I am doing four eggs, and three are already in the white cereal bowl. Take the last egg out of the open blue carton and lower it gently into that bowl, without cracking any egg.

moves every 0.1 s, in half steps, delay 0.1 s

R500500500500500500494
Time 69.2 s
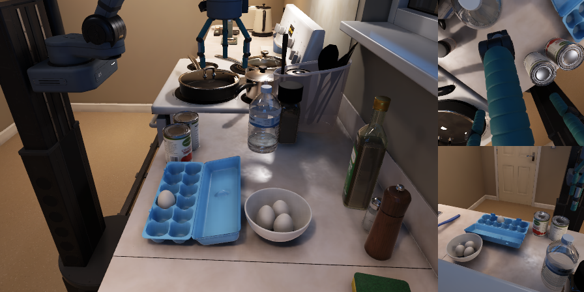C532 R502574490499600501494501400128e446488499

R493504487500502500500
R485508465500506500488
R474514440500508500500
R465522420500512500494
R458526409500514500500
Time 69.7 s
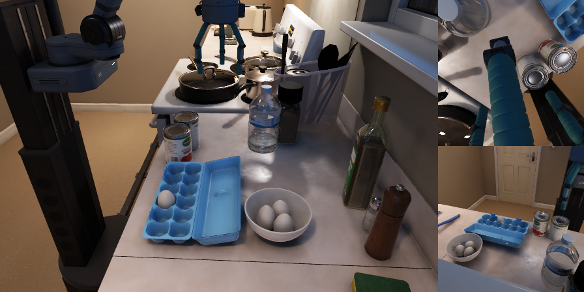C532 R498576480499600501489501401115e444488495

R457526406499514502491
R458526409497514500500
R459530410497514500491
R459530410498514499500
R458530409500514500491
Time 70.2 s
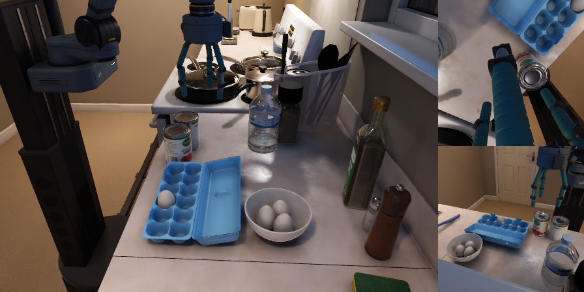C532 R487584455499600500476500403098e439488482

R459532410499514502500
R459536410497514500491
R462538413497514500500
R460538413497514500491
R460542413498514499500
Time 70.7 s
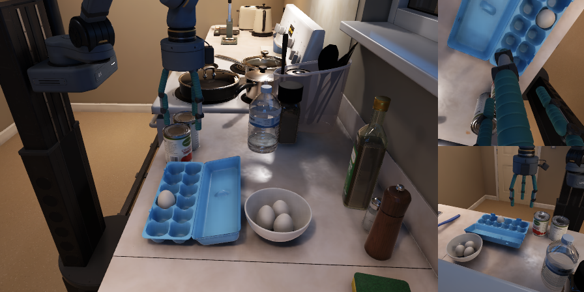C532 R477593433499600499464499407085e437493467

R463548416498514499492
R466554421497514500500
R466560424497514500500
R472562439497512500500
R481560456497508497500
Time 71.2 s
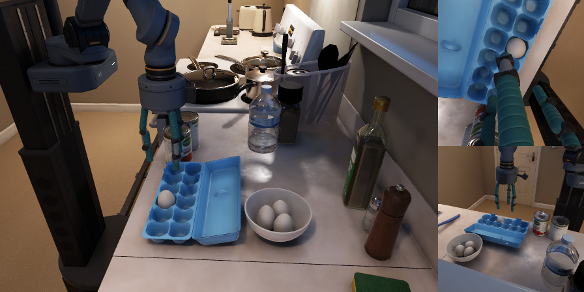C532 R466609409498600499451498413074e436502450

R490550474497506497500
R496538489
R501522498
hold
hold
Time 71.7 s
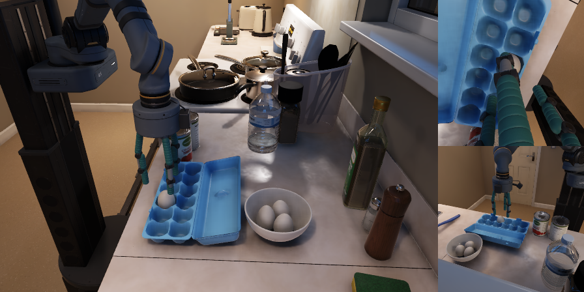C532 R464619404499600498448498415074e437510443

R500500500
hold
R502500501500500500497
R503502500
R504506501500500500495
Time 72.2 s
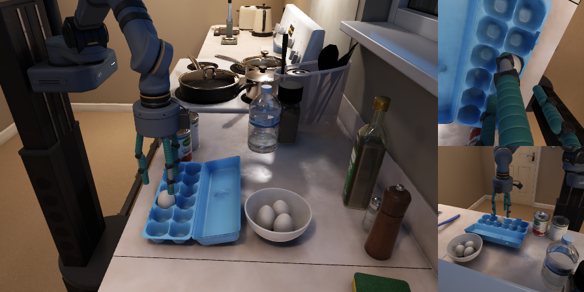C532 R464619404499600498448497415074e437510443

R506508499
R508506499500502500500
R507506501500502500496
R504508501500502500495
R506508499
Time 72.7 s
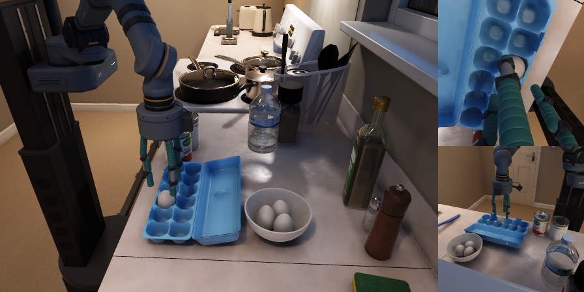C532 R466621404499600498447497415065e438511442

R506506499500500500497
R506506499500500500500
R506508499500502500500
R503510500
R500510500
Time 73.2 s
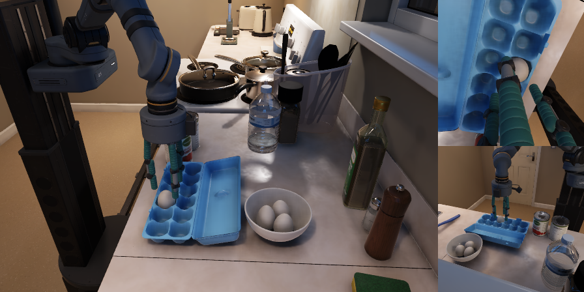C532 R467624404499600498446498416061e439513442

R500510500
R500510500
R501512498
R500512500
R500512500
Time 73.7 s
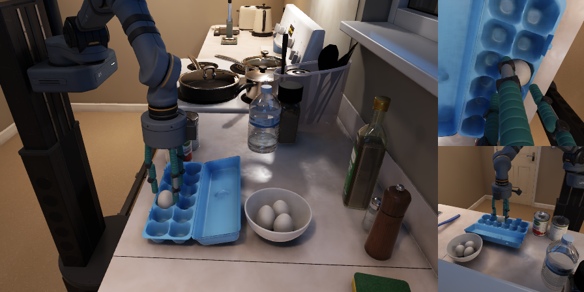C532 R468627404499600498446498416061e440515441

R500510500
R500508500
R500508500
R500508500
R500506500
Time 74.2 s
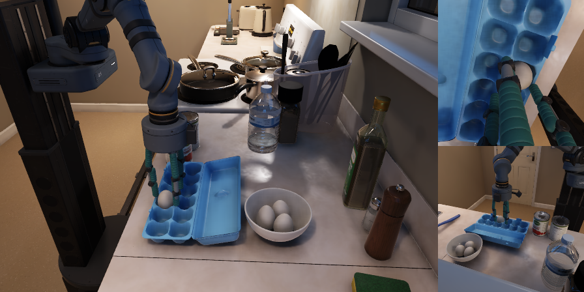C532 R467629404499600498446497416061e441517440

R500506500
R500500500
hold
hold
hold
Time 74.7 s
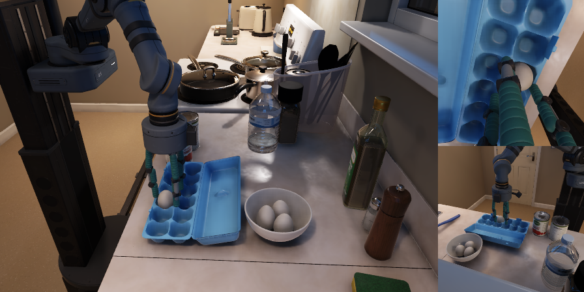C532 R467630404499600498446498416061e441517440

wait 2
R500500500500500500487
R499500502
hold
R500500500
hold
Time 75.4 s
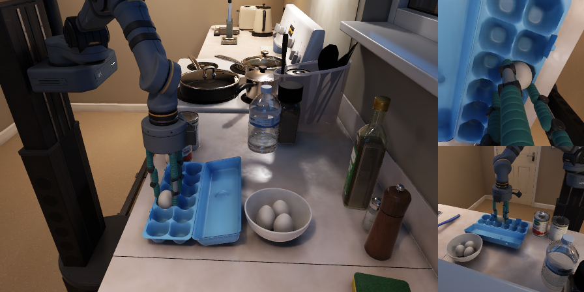C532 R467630404499600498446498416051e441517440

hold
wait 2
R500502500497500500493
R500506500496500502500
hold
hold
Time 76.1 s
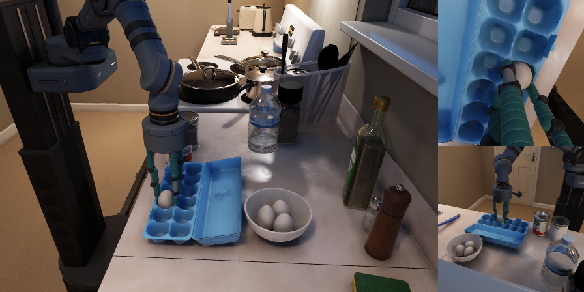C532 R467629404498600497446497416050e441517441

R500508500496500502504
hold
hold
R500508500495500503500
hold
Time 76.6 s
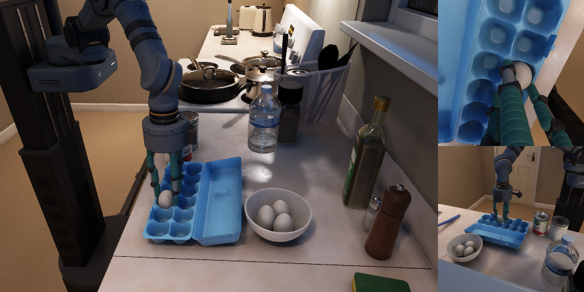C532 R467629404498600496446496416050e441517441

hold
hold
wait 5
R500508500496500505500
hold
hold
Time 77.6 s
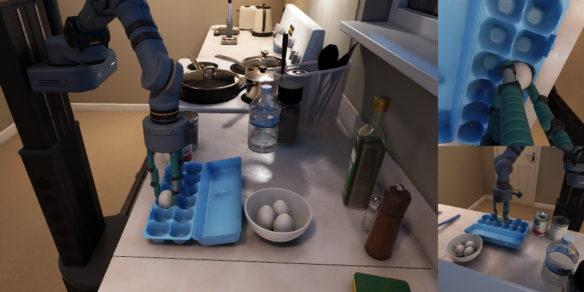C532 R467629404498600496446495416050e442517441

R500508500495500503500
hold
hold
hold
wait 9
R500508500495500503500
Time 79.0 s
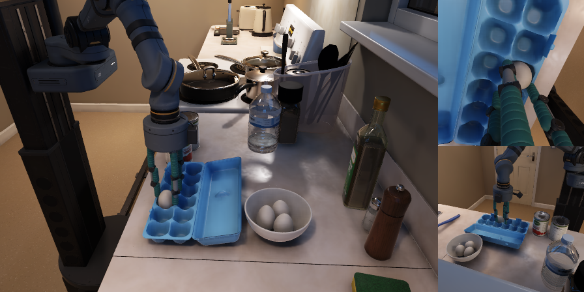C532 R467629404497600495446495416050e442516442

hold
hold
hold
hold
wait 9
R500508500496500505500
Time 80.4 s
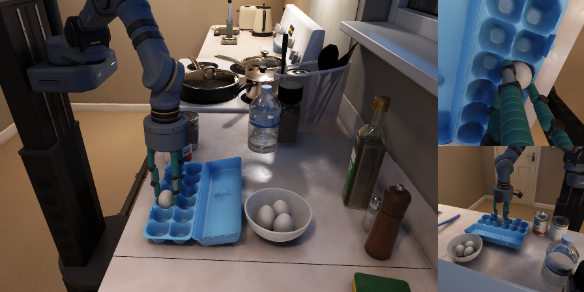C532 R467629404497600494446494416050e442516442

hold
hold
hold
hold
hold
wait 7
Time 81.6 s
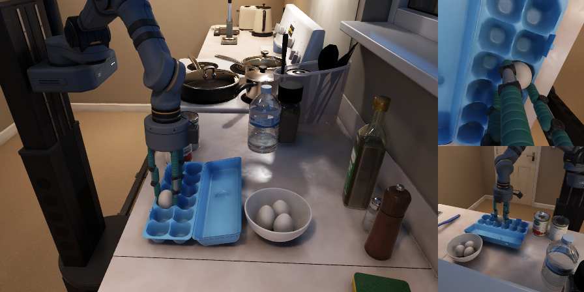C532 R467629404496600494446493416050e442516442

hold
R500508500495498503500
hold
R500508500
hold
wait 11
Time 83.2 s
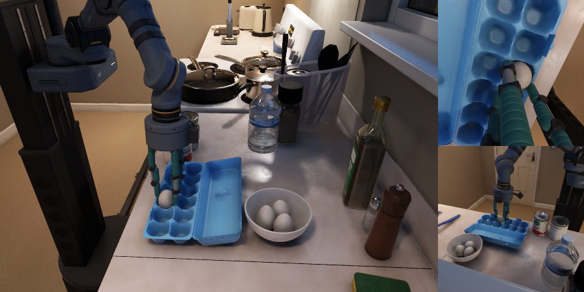C532 R467629404496600493446492416049e442516442

hold
hold
hold
hold
hold
hold
hold
R500508500495500503500
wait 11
R500508500
hold
hold
hold
hold
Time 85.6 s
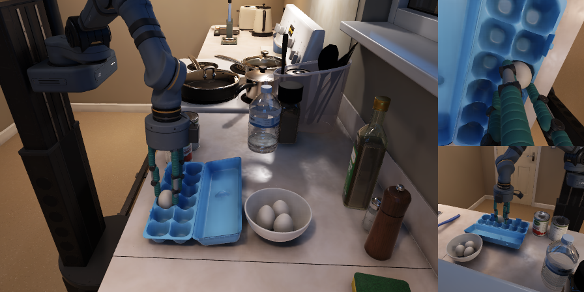C532 R467629404496600493446492416049e443516443

hold
hold
R500508500496500505500
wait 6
R500508500495500503500
hold
hold
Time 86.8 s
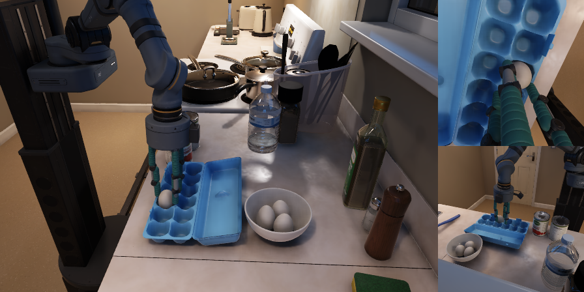C532 R467629404496600492446491416049e443516443

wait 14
R500506500
hold
hold
R500506500495500503500
hold
hold
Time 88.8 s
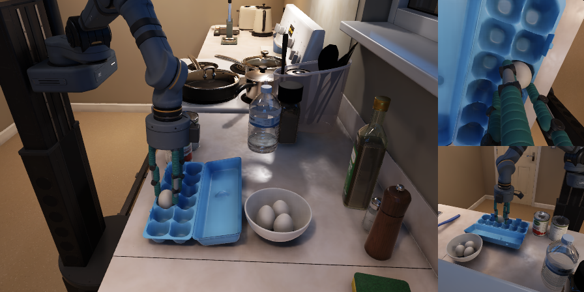C532 R467629404495600492446490416049e443516444

R500506500496500505500
hold
hold
hold
hold
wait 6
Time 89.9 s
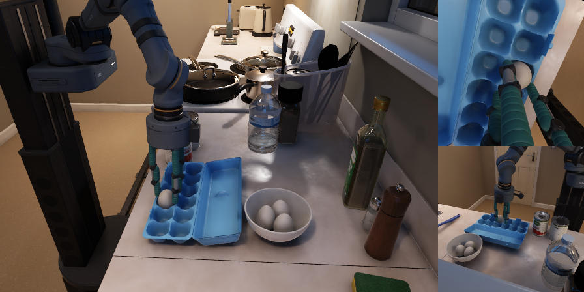C532 R467629404495599491446490417049e443516444

R500506500495498503500
hold
R500506500496500505500
hold
hold
hold
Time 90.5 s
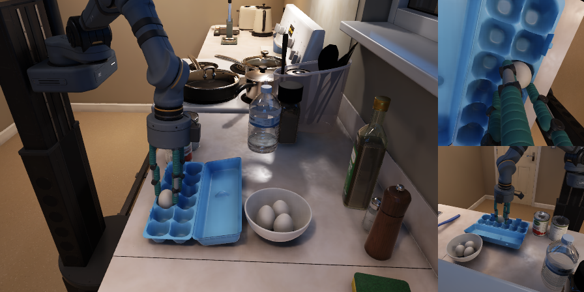C532 R467629404494599491446489417049e444515444

hold
hold
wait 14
R500506500495500503500
hold
hold
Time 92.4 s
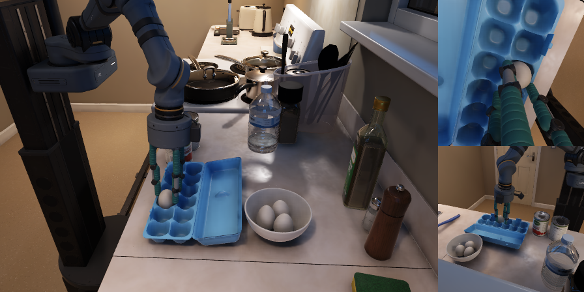C532 R467629404494599490446488417049e444515444

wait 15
R501506498
hold
hold
hold
hold
hold
hold
hold
hold
hold
hold
hold
R500504500
hold
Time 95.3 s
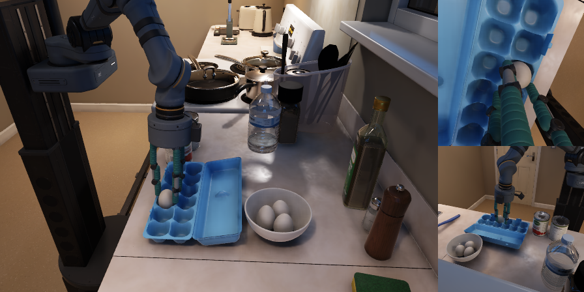C532 R468629404494599489446488417049e444515445

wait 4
R500506500496498505500
hold
hold
R500506500
hold
hold
R500506500496500502500
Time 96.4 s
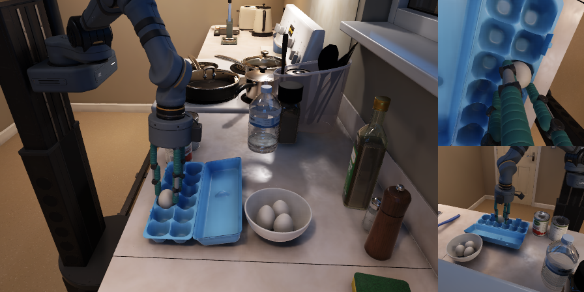C532 R468629404493599489446487417049e444516445

hold
hold
hold
hold
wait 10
R500506500495500503500
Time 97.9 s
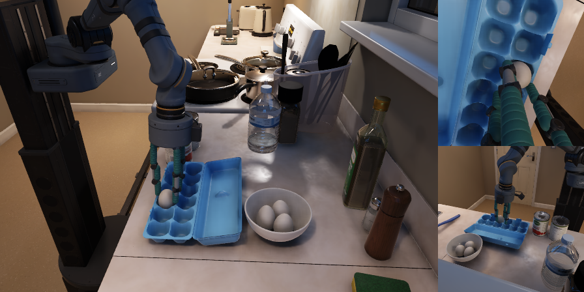C532 R468629404493599489446487417049e444515445

hold
hold
hold
hold
hold
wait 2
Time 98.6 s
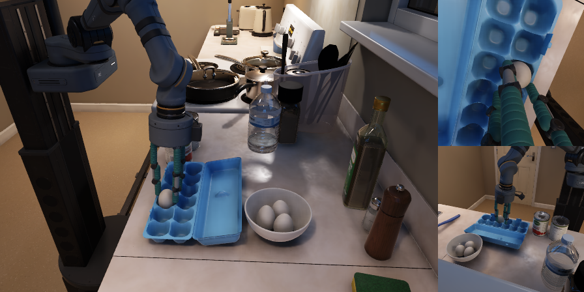C532 R468629405493599488446486417048e445515445

hold
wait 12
R500506500
hold
hold
hold
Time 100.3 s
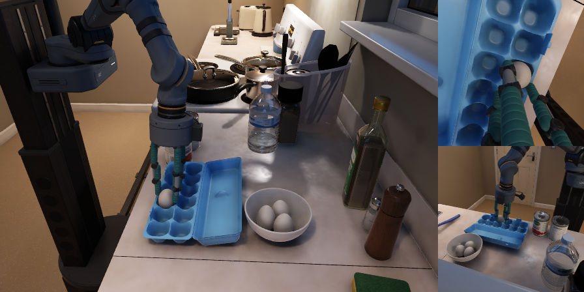C532 R468629405492599487446485417048e445515446

hold
hold
R500506500496498502500
hold
hold
R500506500497500503500
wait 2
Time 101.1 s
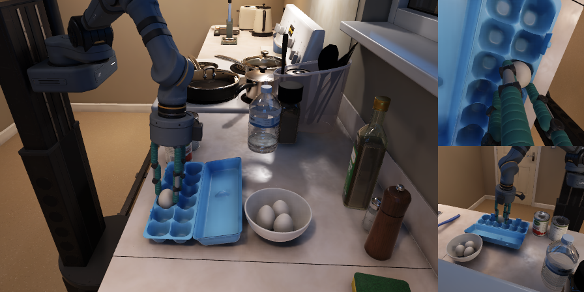C532 R468628405492599487446484417048e445515446

hold
hold
hold
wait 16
R500504500495500503500
R500504500493500505500
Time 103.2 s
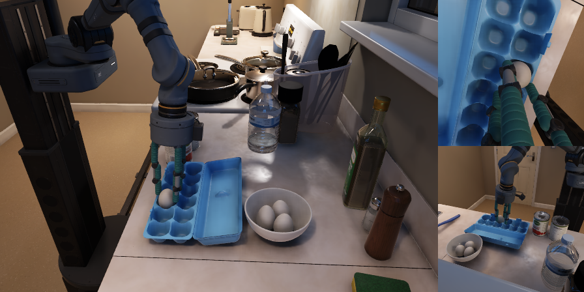C532 R468628405491599486446484417048e446515446

R500502500493500505500
R500500500493498505500
R500500500492498507500
R500498500
R498496499495500503500
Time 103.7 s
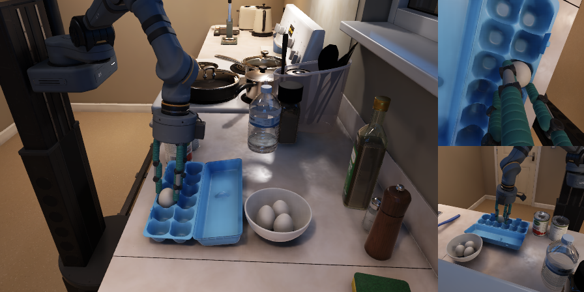C532 R468628405489598483447480418048e447514448

R498492499
R498484499
R502474501
R502464501
R500460500
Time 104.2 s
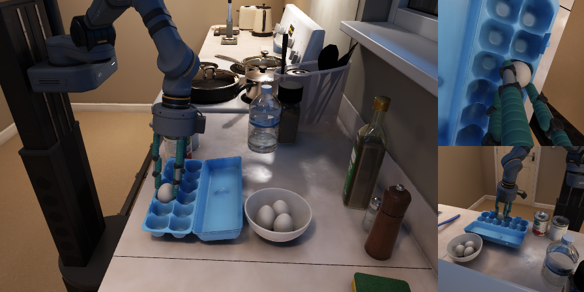C532 R468623405488597481447477418047e447512450

R500462500
R500468500
R500482500
hold
hold
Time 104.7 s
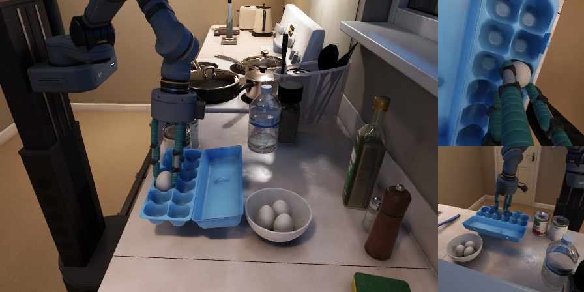C532 R468615405488597481447478418047e444507453

hold
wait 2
R500504500
R500508500501500498500
R500510500
R498512499503500500500
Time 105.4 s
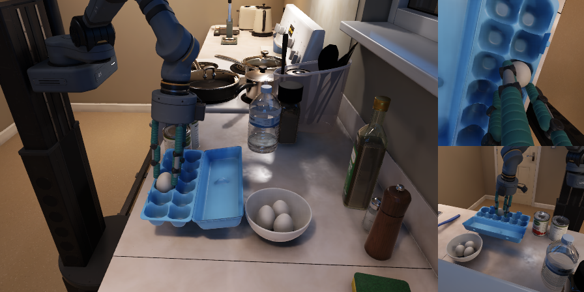C532 R468616405488598481447478418047e444508452

R498512499503500500500
R500510500503500497500
R500510500
R498510499501500498500
R500510500503500500500
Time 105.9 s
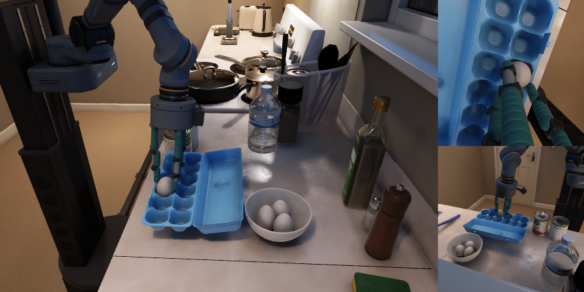C532 R468619405490598483447480418047e444509450

R500510500
R500512500501500498500
R499512502503500497500
R499510502
R500510500501500498500
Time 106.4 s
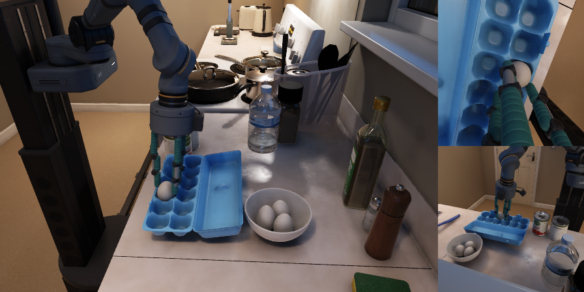C532 R468623405491599486447483417047e444511449

R500510500
R500510500
R500510500
R500510500
R500508500
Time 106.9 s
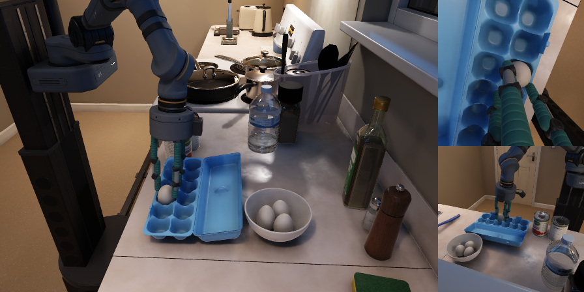C532 R468626405491599486446484417047e445513447

R500508500
R500506500
R500504500
R502504501
R502506501
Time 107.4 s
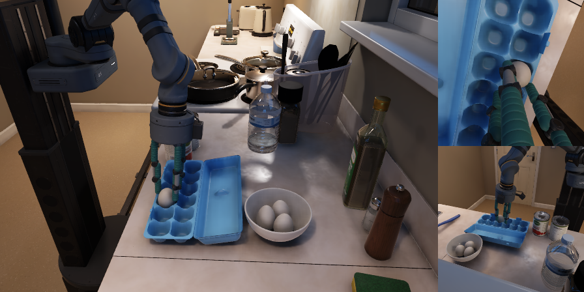C532 R468628405491599486446484417047e445514447

hold
R500500500
hold
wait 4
R500500500500500500510
hold
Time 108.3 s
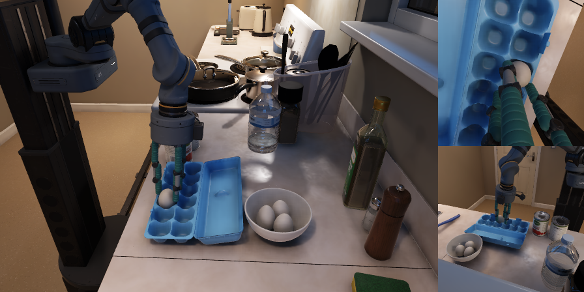C532 R468628405491599486446484417047e446515447

hold
hold
R500500500501500498500
R498502499504500498500
R498504499508498496500
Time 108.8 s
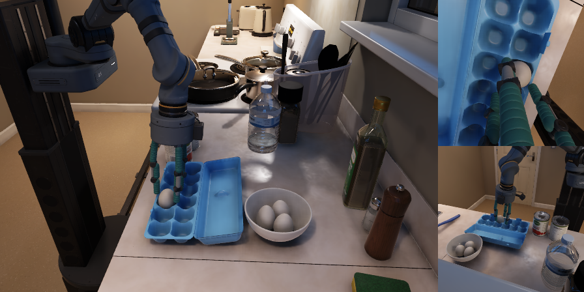C532 R468628405492599486446484417057e445515447

R498504499511500493500
R497504497511500493500
R497504497511500493500
R498504499511500493500
R501502498507500495500
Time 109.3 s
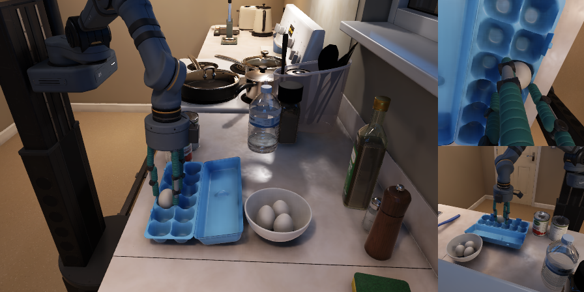C532 R467629404496600495446494416058e442516442

R500500500504500498500
hold
R500500500
hold
R501500498500498500500
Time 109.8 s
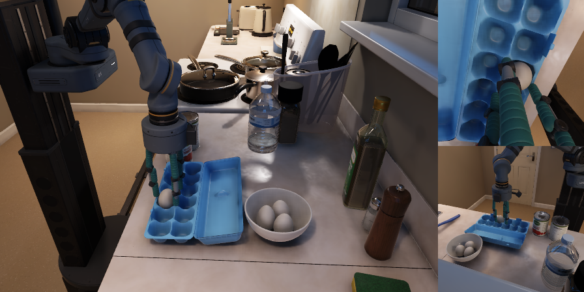C532 R467629404499600499446498416057e441517440

R504500498500494500492
hold
hold
hold
hold
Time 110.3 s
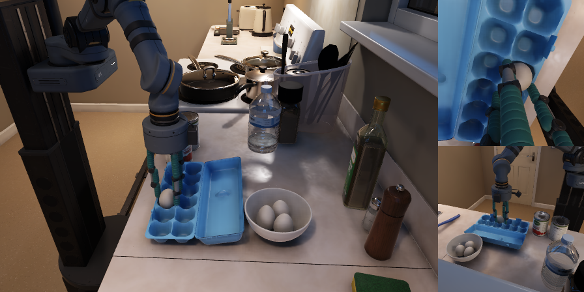C532 R468629404499600499448498414052e441517440

hold
R500504500497500500492
R500506500496500502500
hold
R502508501499500502500
hold
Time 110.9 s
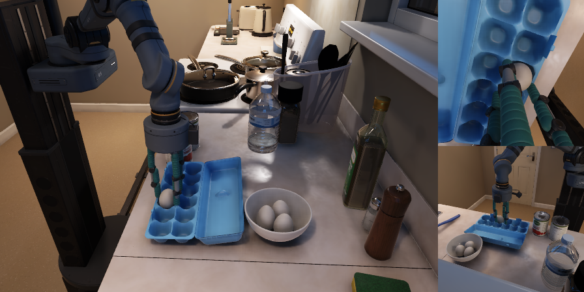C532 R468629404497600497448496415051e442517441

hold
R502508501497498500500
hold
hold
R500508500497500503500
hold
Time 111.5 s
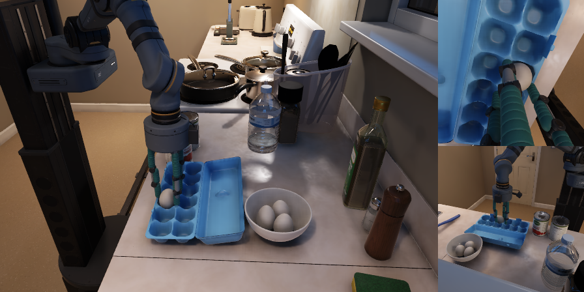C532 R468629404498600496448495414051e442517441

hold
R500508500496500502500
hold
hold
hold
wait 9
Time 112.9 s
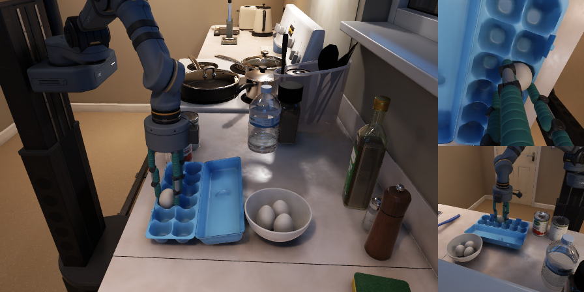C532 R468629404497600496448495415051e442517442

hold
hold
hold
R500508500495498503500
hold
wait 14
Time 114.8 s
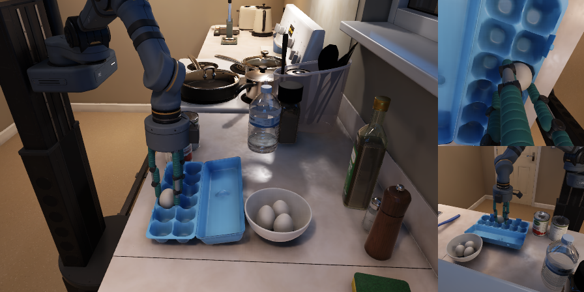C532 R468629404497600495448494415051e442517442

hold
R500508500496500505500
hold
hold
hold
hold
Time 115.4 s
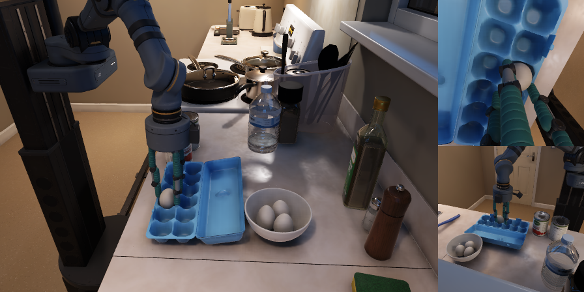C532 R468629404497600495448494415051e442517442

hold
hold
hold
hold
hold
R499510502495500503500
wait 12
R500510500
hold
hold
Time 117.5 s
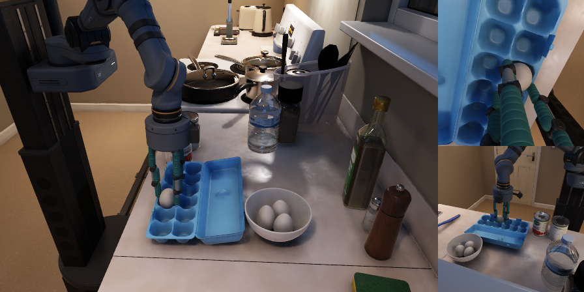C532 R468629404497600494448493415051e443517442

hold
hold
R500510500495500503500
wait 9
R500508500
hold
hold
R500508500493500505500
hold
hold
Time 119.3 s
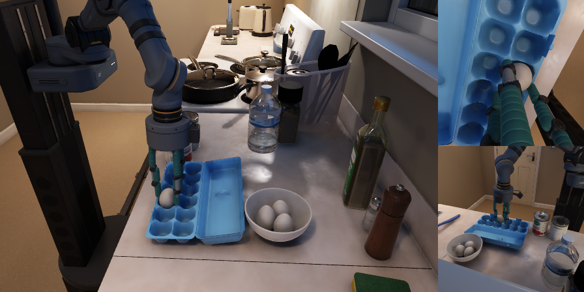C532 R468629404496600494448493415051e443516443

hold
hold
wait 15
R500508500493498505500
hold
hold
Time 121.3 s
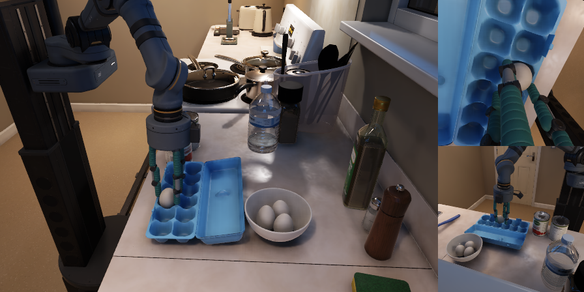C532 R468629404496600493448492415051e443516443

hold
hold
hold
hold
hold
hold
hold
hold
hold
hold
R500510500
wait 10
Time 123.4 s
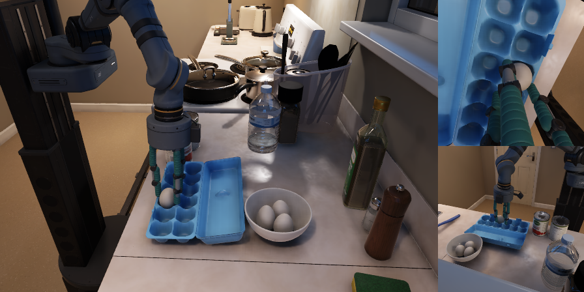C532 R468629404496600492448491415051e443516443

hold
hold
hold
hold
hold
R500510500
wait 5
R500508500
hold
R500508500496500505500
hold
hold
hold
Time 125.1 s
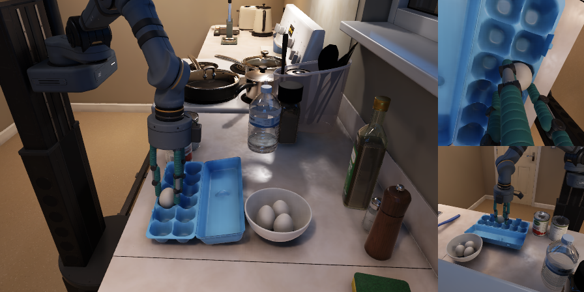C532 R468629404495600492448490415051e444516444

hold
hold
hold
R500510500496498502500
hold
hold
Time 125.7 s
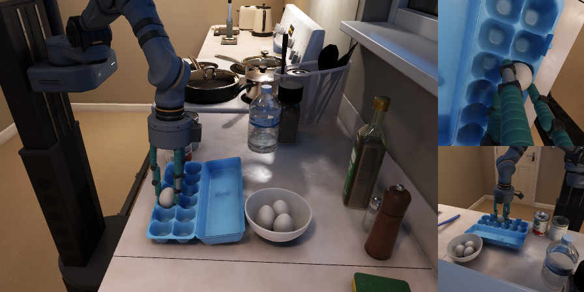C532 R468629404495599491448489415051e444516444

hold
R500510500
R500510500497500503500
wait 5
R500510500497500503500
hold
hold
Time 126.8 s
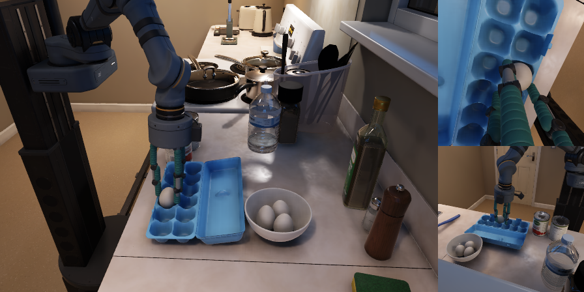C532 R468629404494599490448488415051e444516444

hold
hold
R500508500497500503500
hold
hold
hold
R500508500497500503500
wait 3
R500508500496500502500
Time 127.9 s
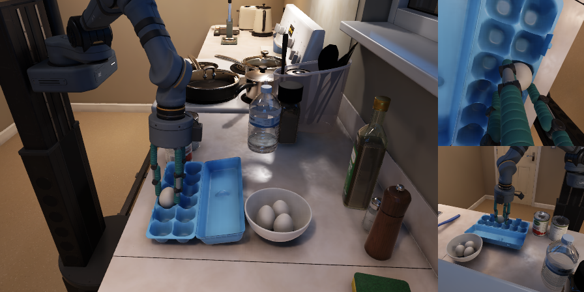C532 R468629404494599490449488415051e444516445

hold
R500508500497500503500
hold
hold
hold
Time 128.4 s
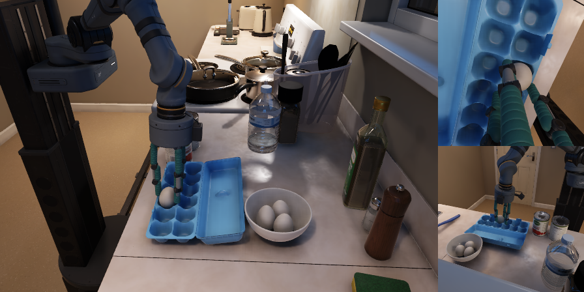C532 R468629404494599489449487415051e445515445

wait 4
R500506500499500502500
hold
hold
hold
R500504500497500503500
R502504501495500503500
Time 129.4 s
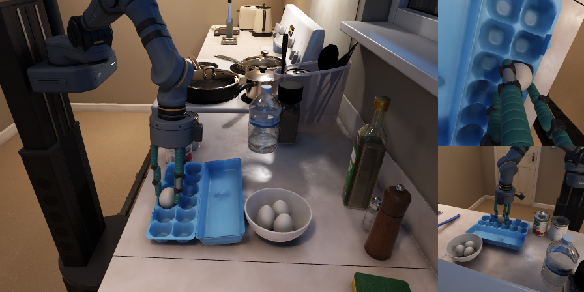C532 R468629405493599488449486415051e445516445

R502502501493500505500
R500502500493500505500
R500502500495500503500
R501500498496500502500
R501496498
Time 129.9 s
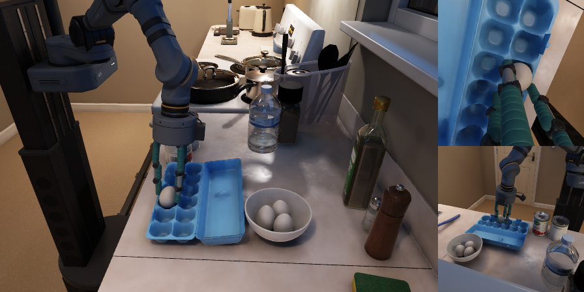C532 R468629405490598484449481416051e447515448

R500492500499500502500
R500484500
R500476500
R500466500
R500458500
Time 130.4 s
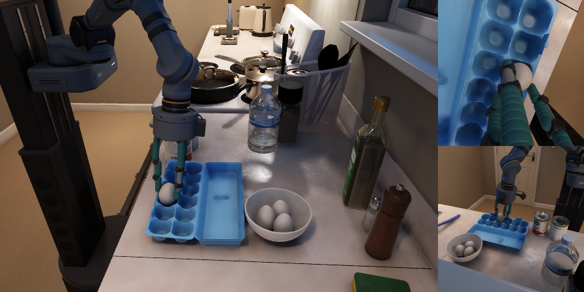C532 R468625405489598483450480416051e446513449

R500460500
R500468500
R498482499
hold
hold
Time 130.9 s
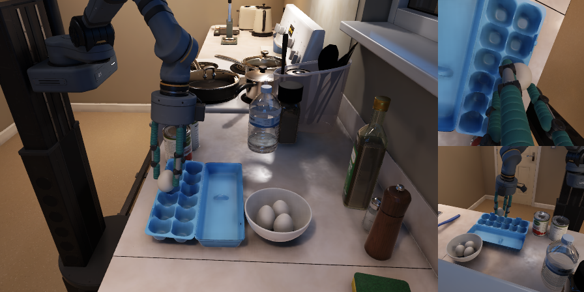C532 R468616405489598483449480416051e444508451

hold
hold
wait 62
R508486499498492499500
R515472497497482497500
R525460497495474496500
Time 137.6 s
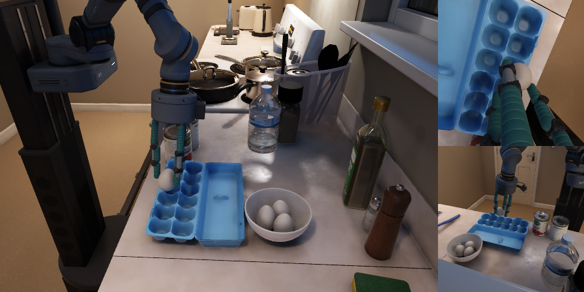C532 R469614404491598482453479414051e444507452

R535456495494468495500
R546458494494466495500
R550464492494466495500
R556470491494466495500
R557476490492466494500
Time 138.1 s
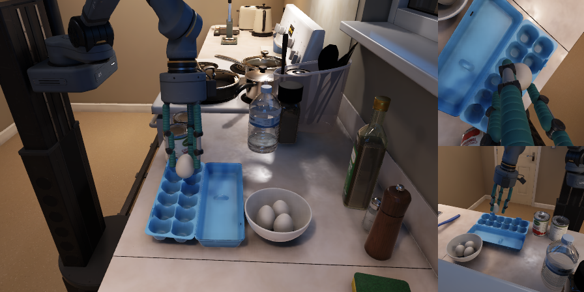C532 R481604403502597475480476405051e442503456

R559482491492466494500
R562486491492466494500
R563490492494466495500
R563496492495466493500
R563502492493464492500
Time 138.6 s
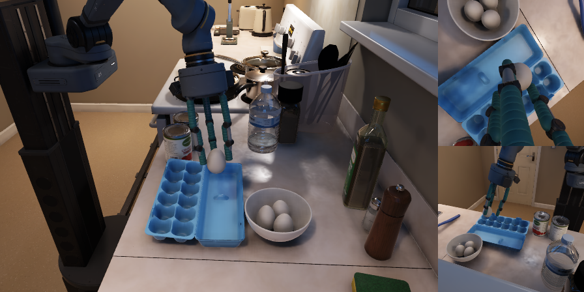C532 R497600400515595472510470405051e445505456

R562506491493464492500
R562510491492466494500
R562518491492468494500
R558526493495478493500
R549530493498488496500
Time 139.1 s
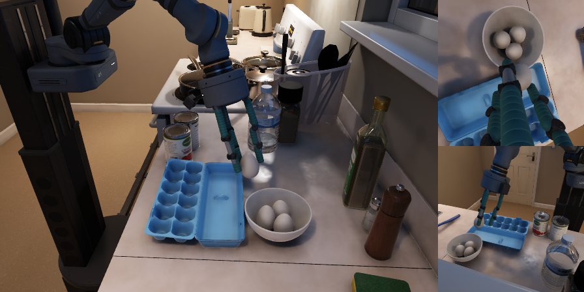C532 R513603399528592474536465414051e449513452

R536530493
R524526496
R511514499
R503502500
hold
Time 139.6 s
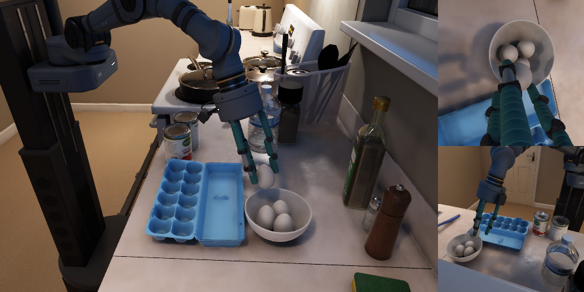C532 R522610397531592474540463416051e455523450

hold
hold
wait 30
R500500500
R500504500
R502508501
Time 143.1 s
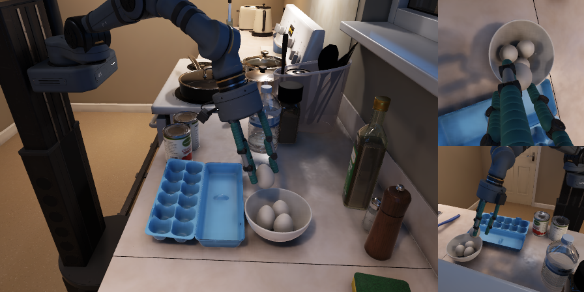C532 R521609397531592474539463416051e454523450

R503512500
R503512500
R502510501
R502510501
R502510501
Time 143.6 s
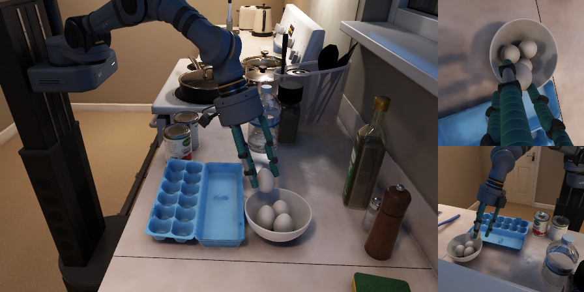C532 R522613397531592474539463416051e455524450

R502510501
R502510501
R503510500
R503510500
R502512501
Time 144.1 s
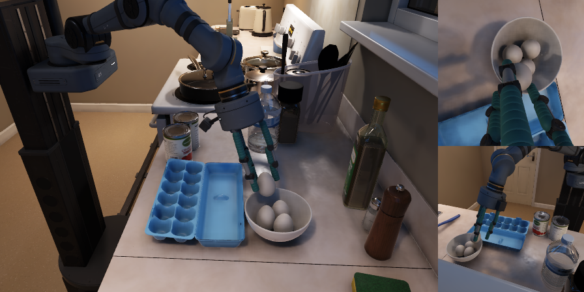C532 R523615398531592474539463416051e456526450

R502512501
R502510501
R500510500
R500510500
R500510500
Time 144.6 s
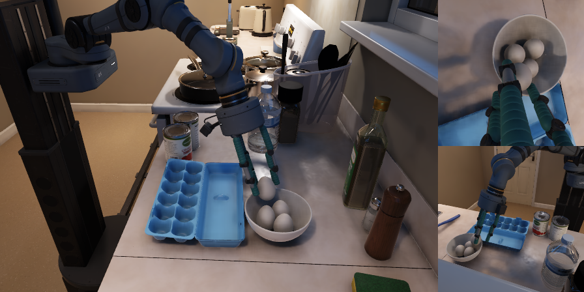C532 R523619398531592474539463416051e457528450

R500510500
R500508500
R500506500
R500506500
R500506500
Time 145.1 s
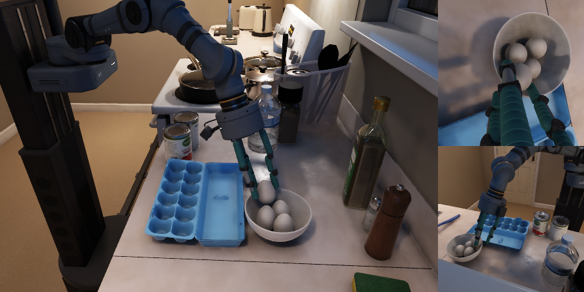C532 R523621398531592474539463416051e457530449

R500504500
R500504500
R500504500
R500506500
R500506500
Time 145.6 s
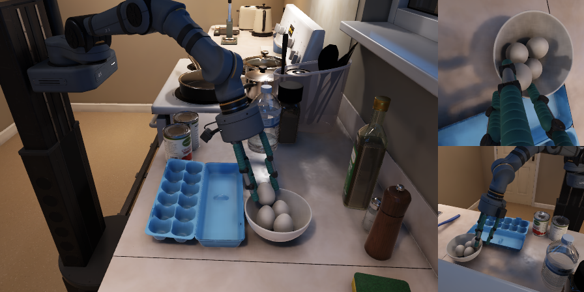C532 R523623398531592474539463416051e457531449

R500506500
R499506502
R500500500
hold
hold
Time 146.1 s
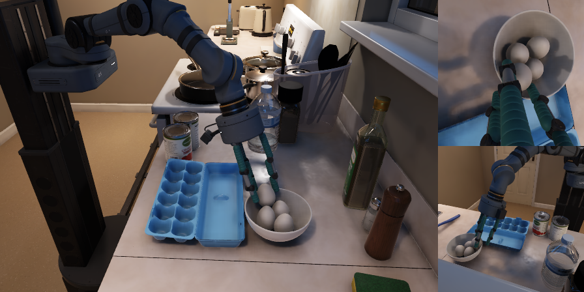C532 R523623398531592474539463416051e457531449

hold
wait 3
R499498502500500500510
R499498502500500500507
hold
hold
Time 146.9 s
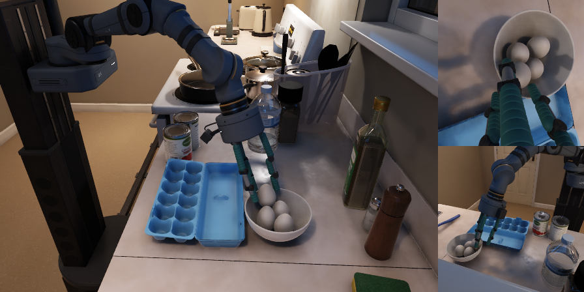C532 R523623398531592474539463416058e457531449

hold
R499498502
R497492503
R493482505
R491472508500500500508
R486452511
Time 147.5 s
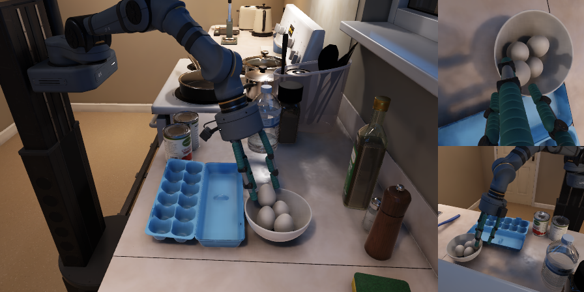C532 R522621399531592474539463416058e457529450

R480430515500500500517
R478418518
R479416519500500500515
R486428514
R490446510
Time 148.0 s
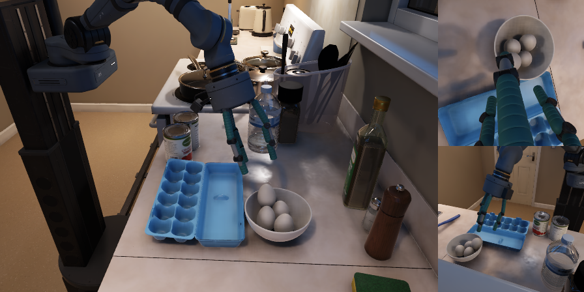C532 R518605402532591474539462416076e451512454

R495468503
hold
hold
hold
hold
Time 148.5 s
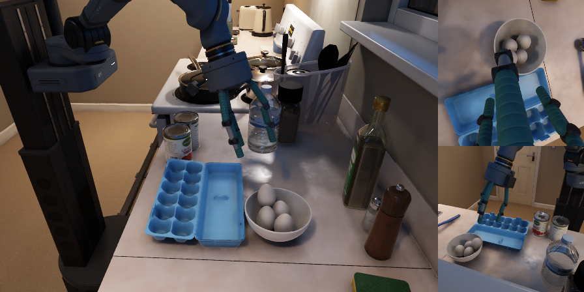C532 R516595404531591474539463416085e448508456

hold
hold
hold
hold
hold
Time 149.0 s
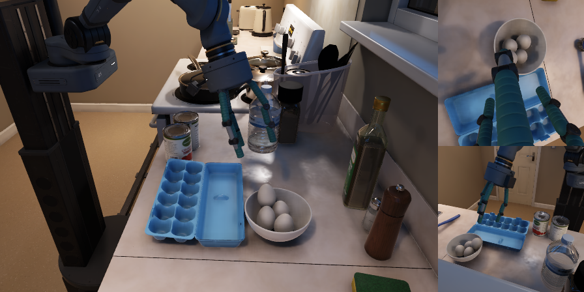C532 R516595404531591474539463416085e448508456

hold
hold
hold
hold
hold
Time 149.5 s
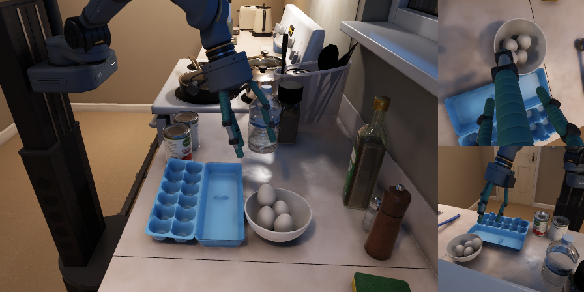C532 R516595404531591474539463416085e448508456

done
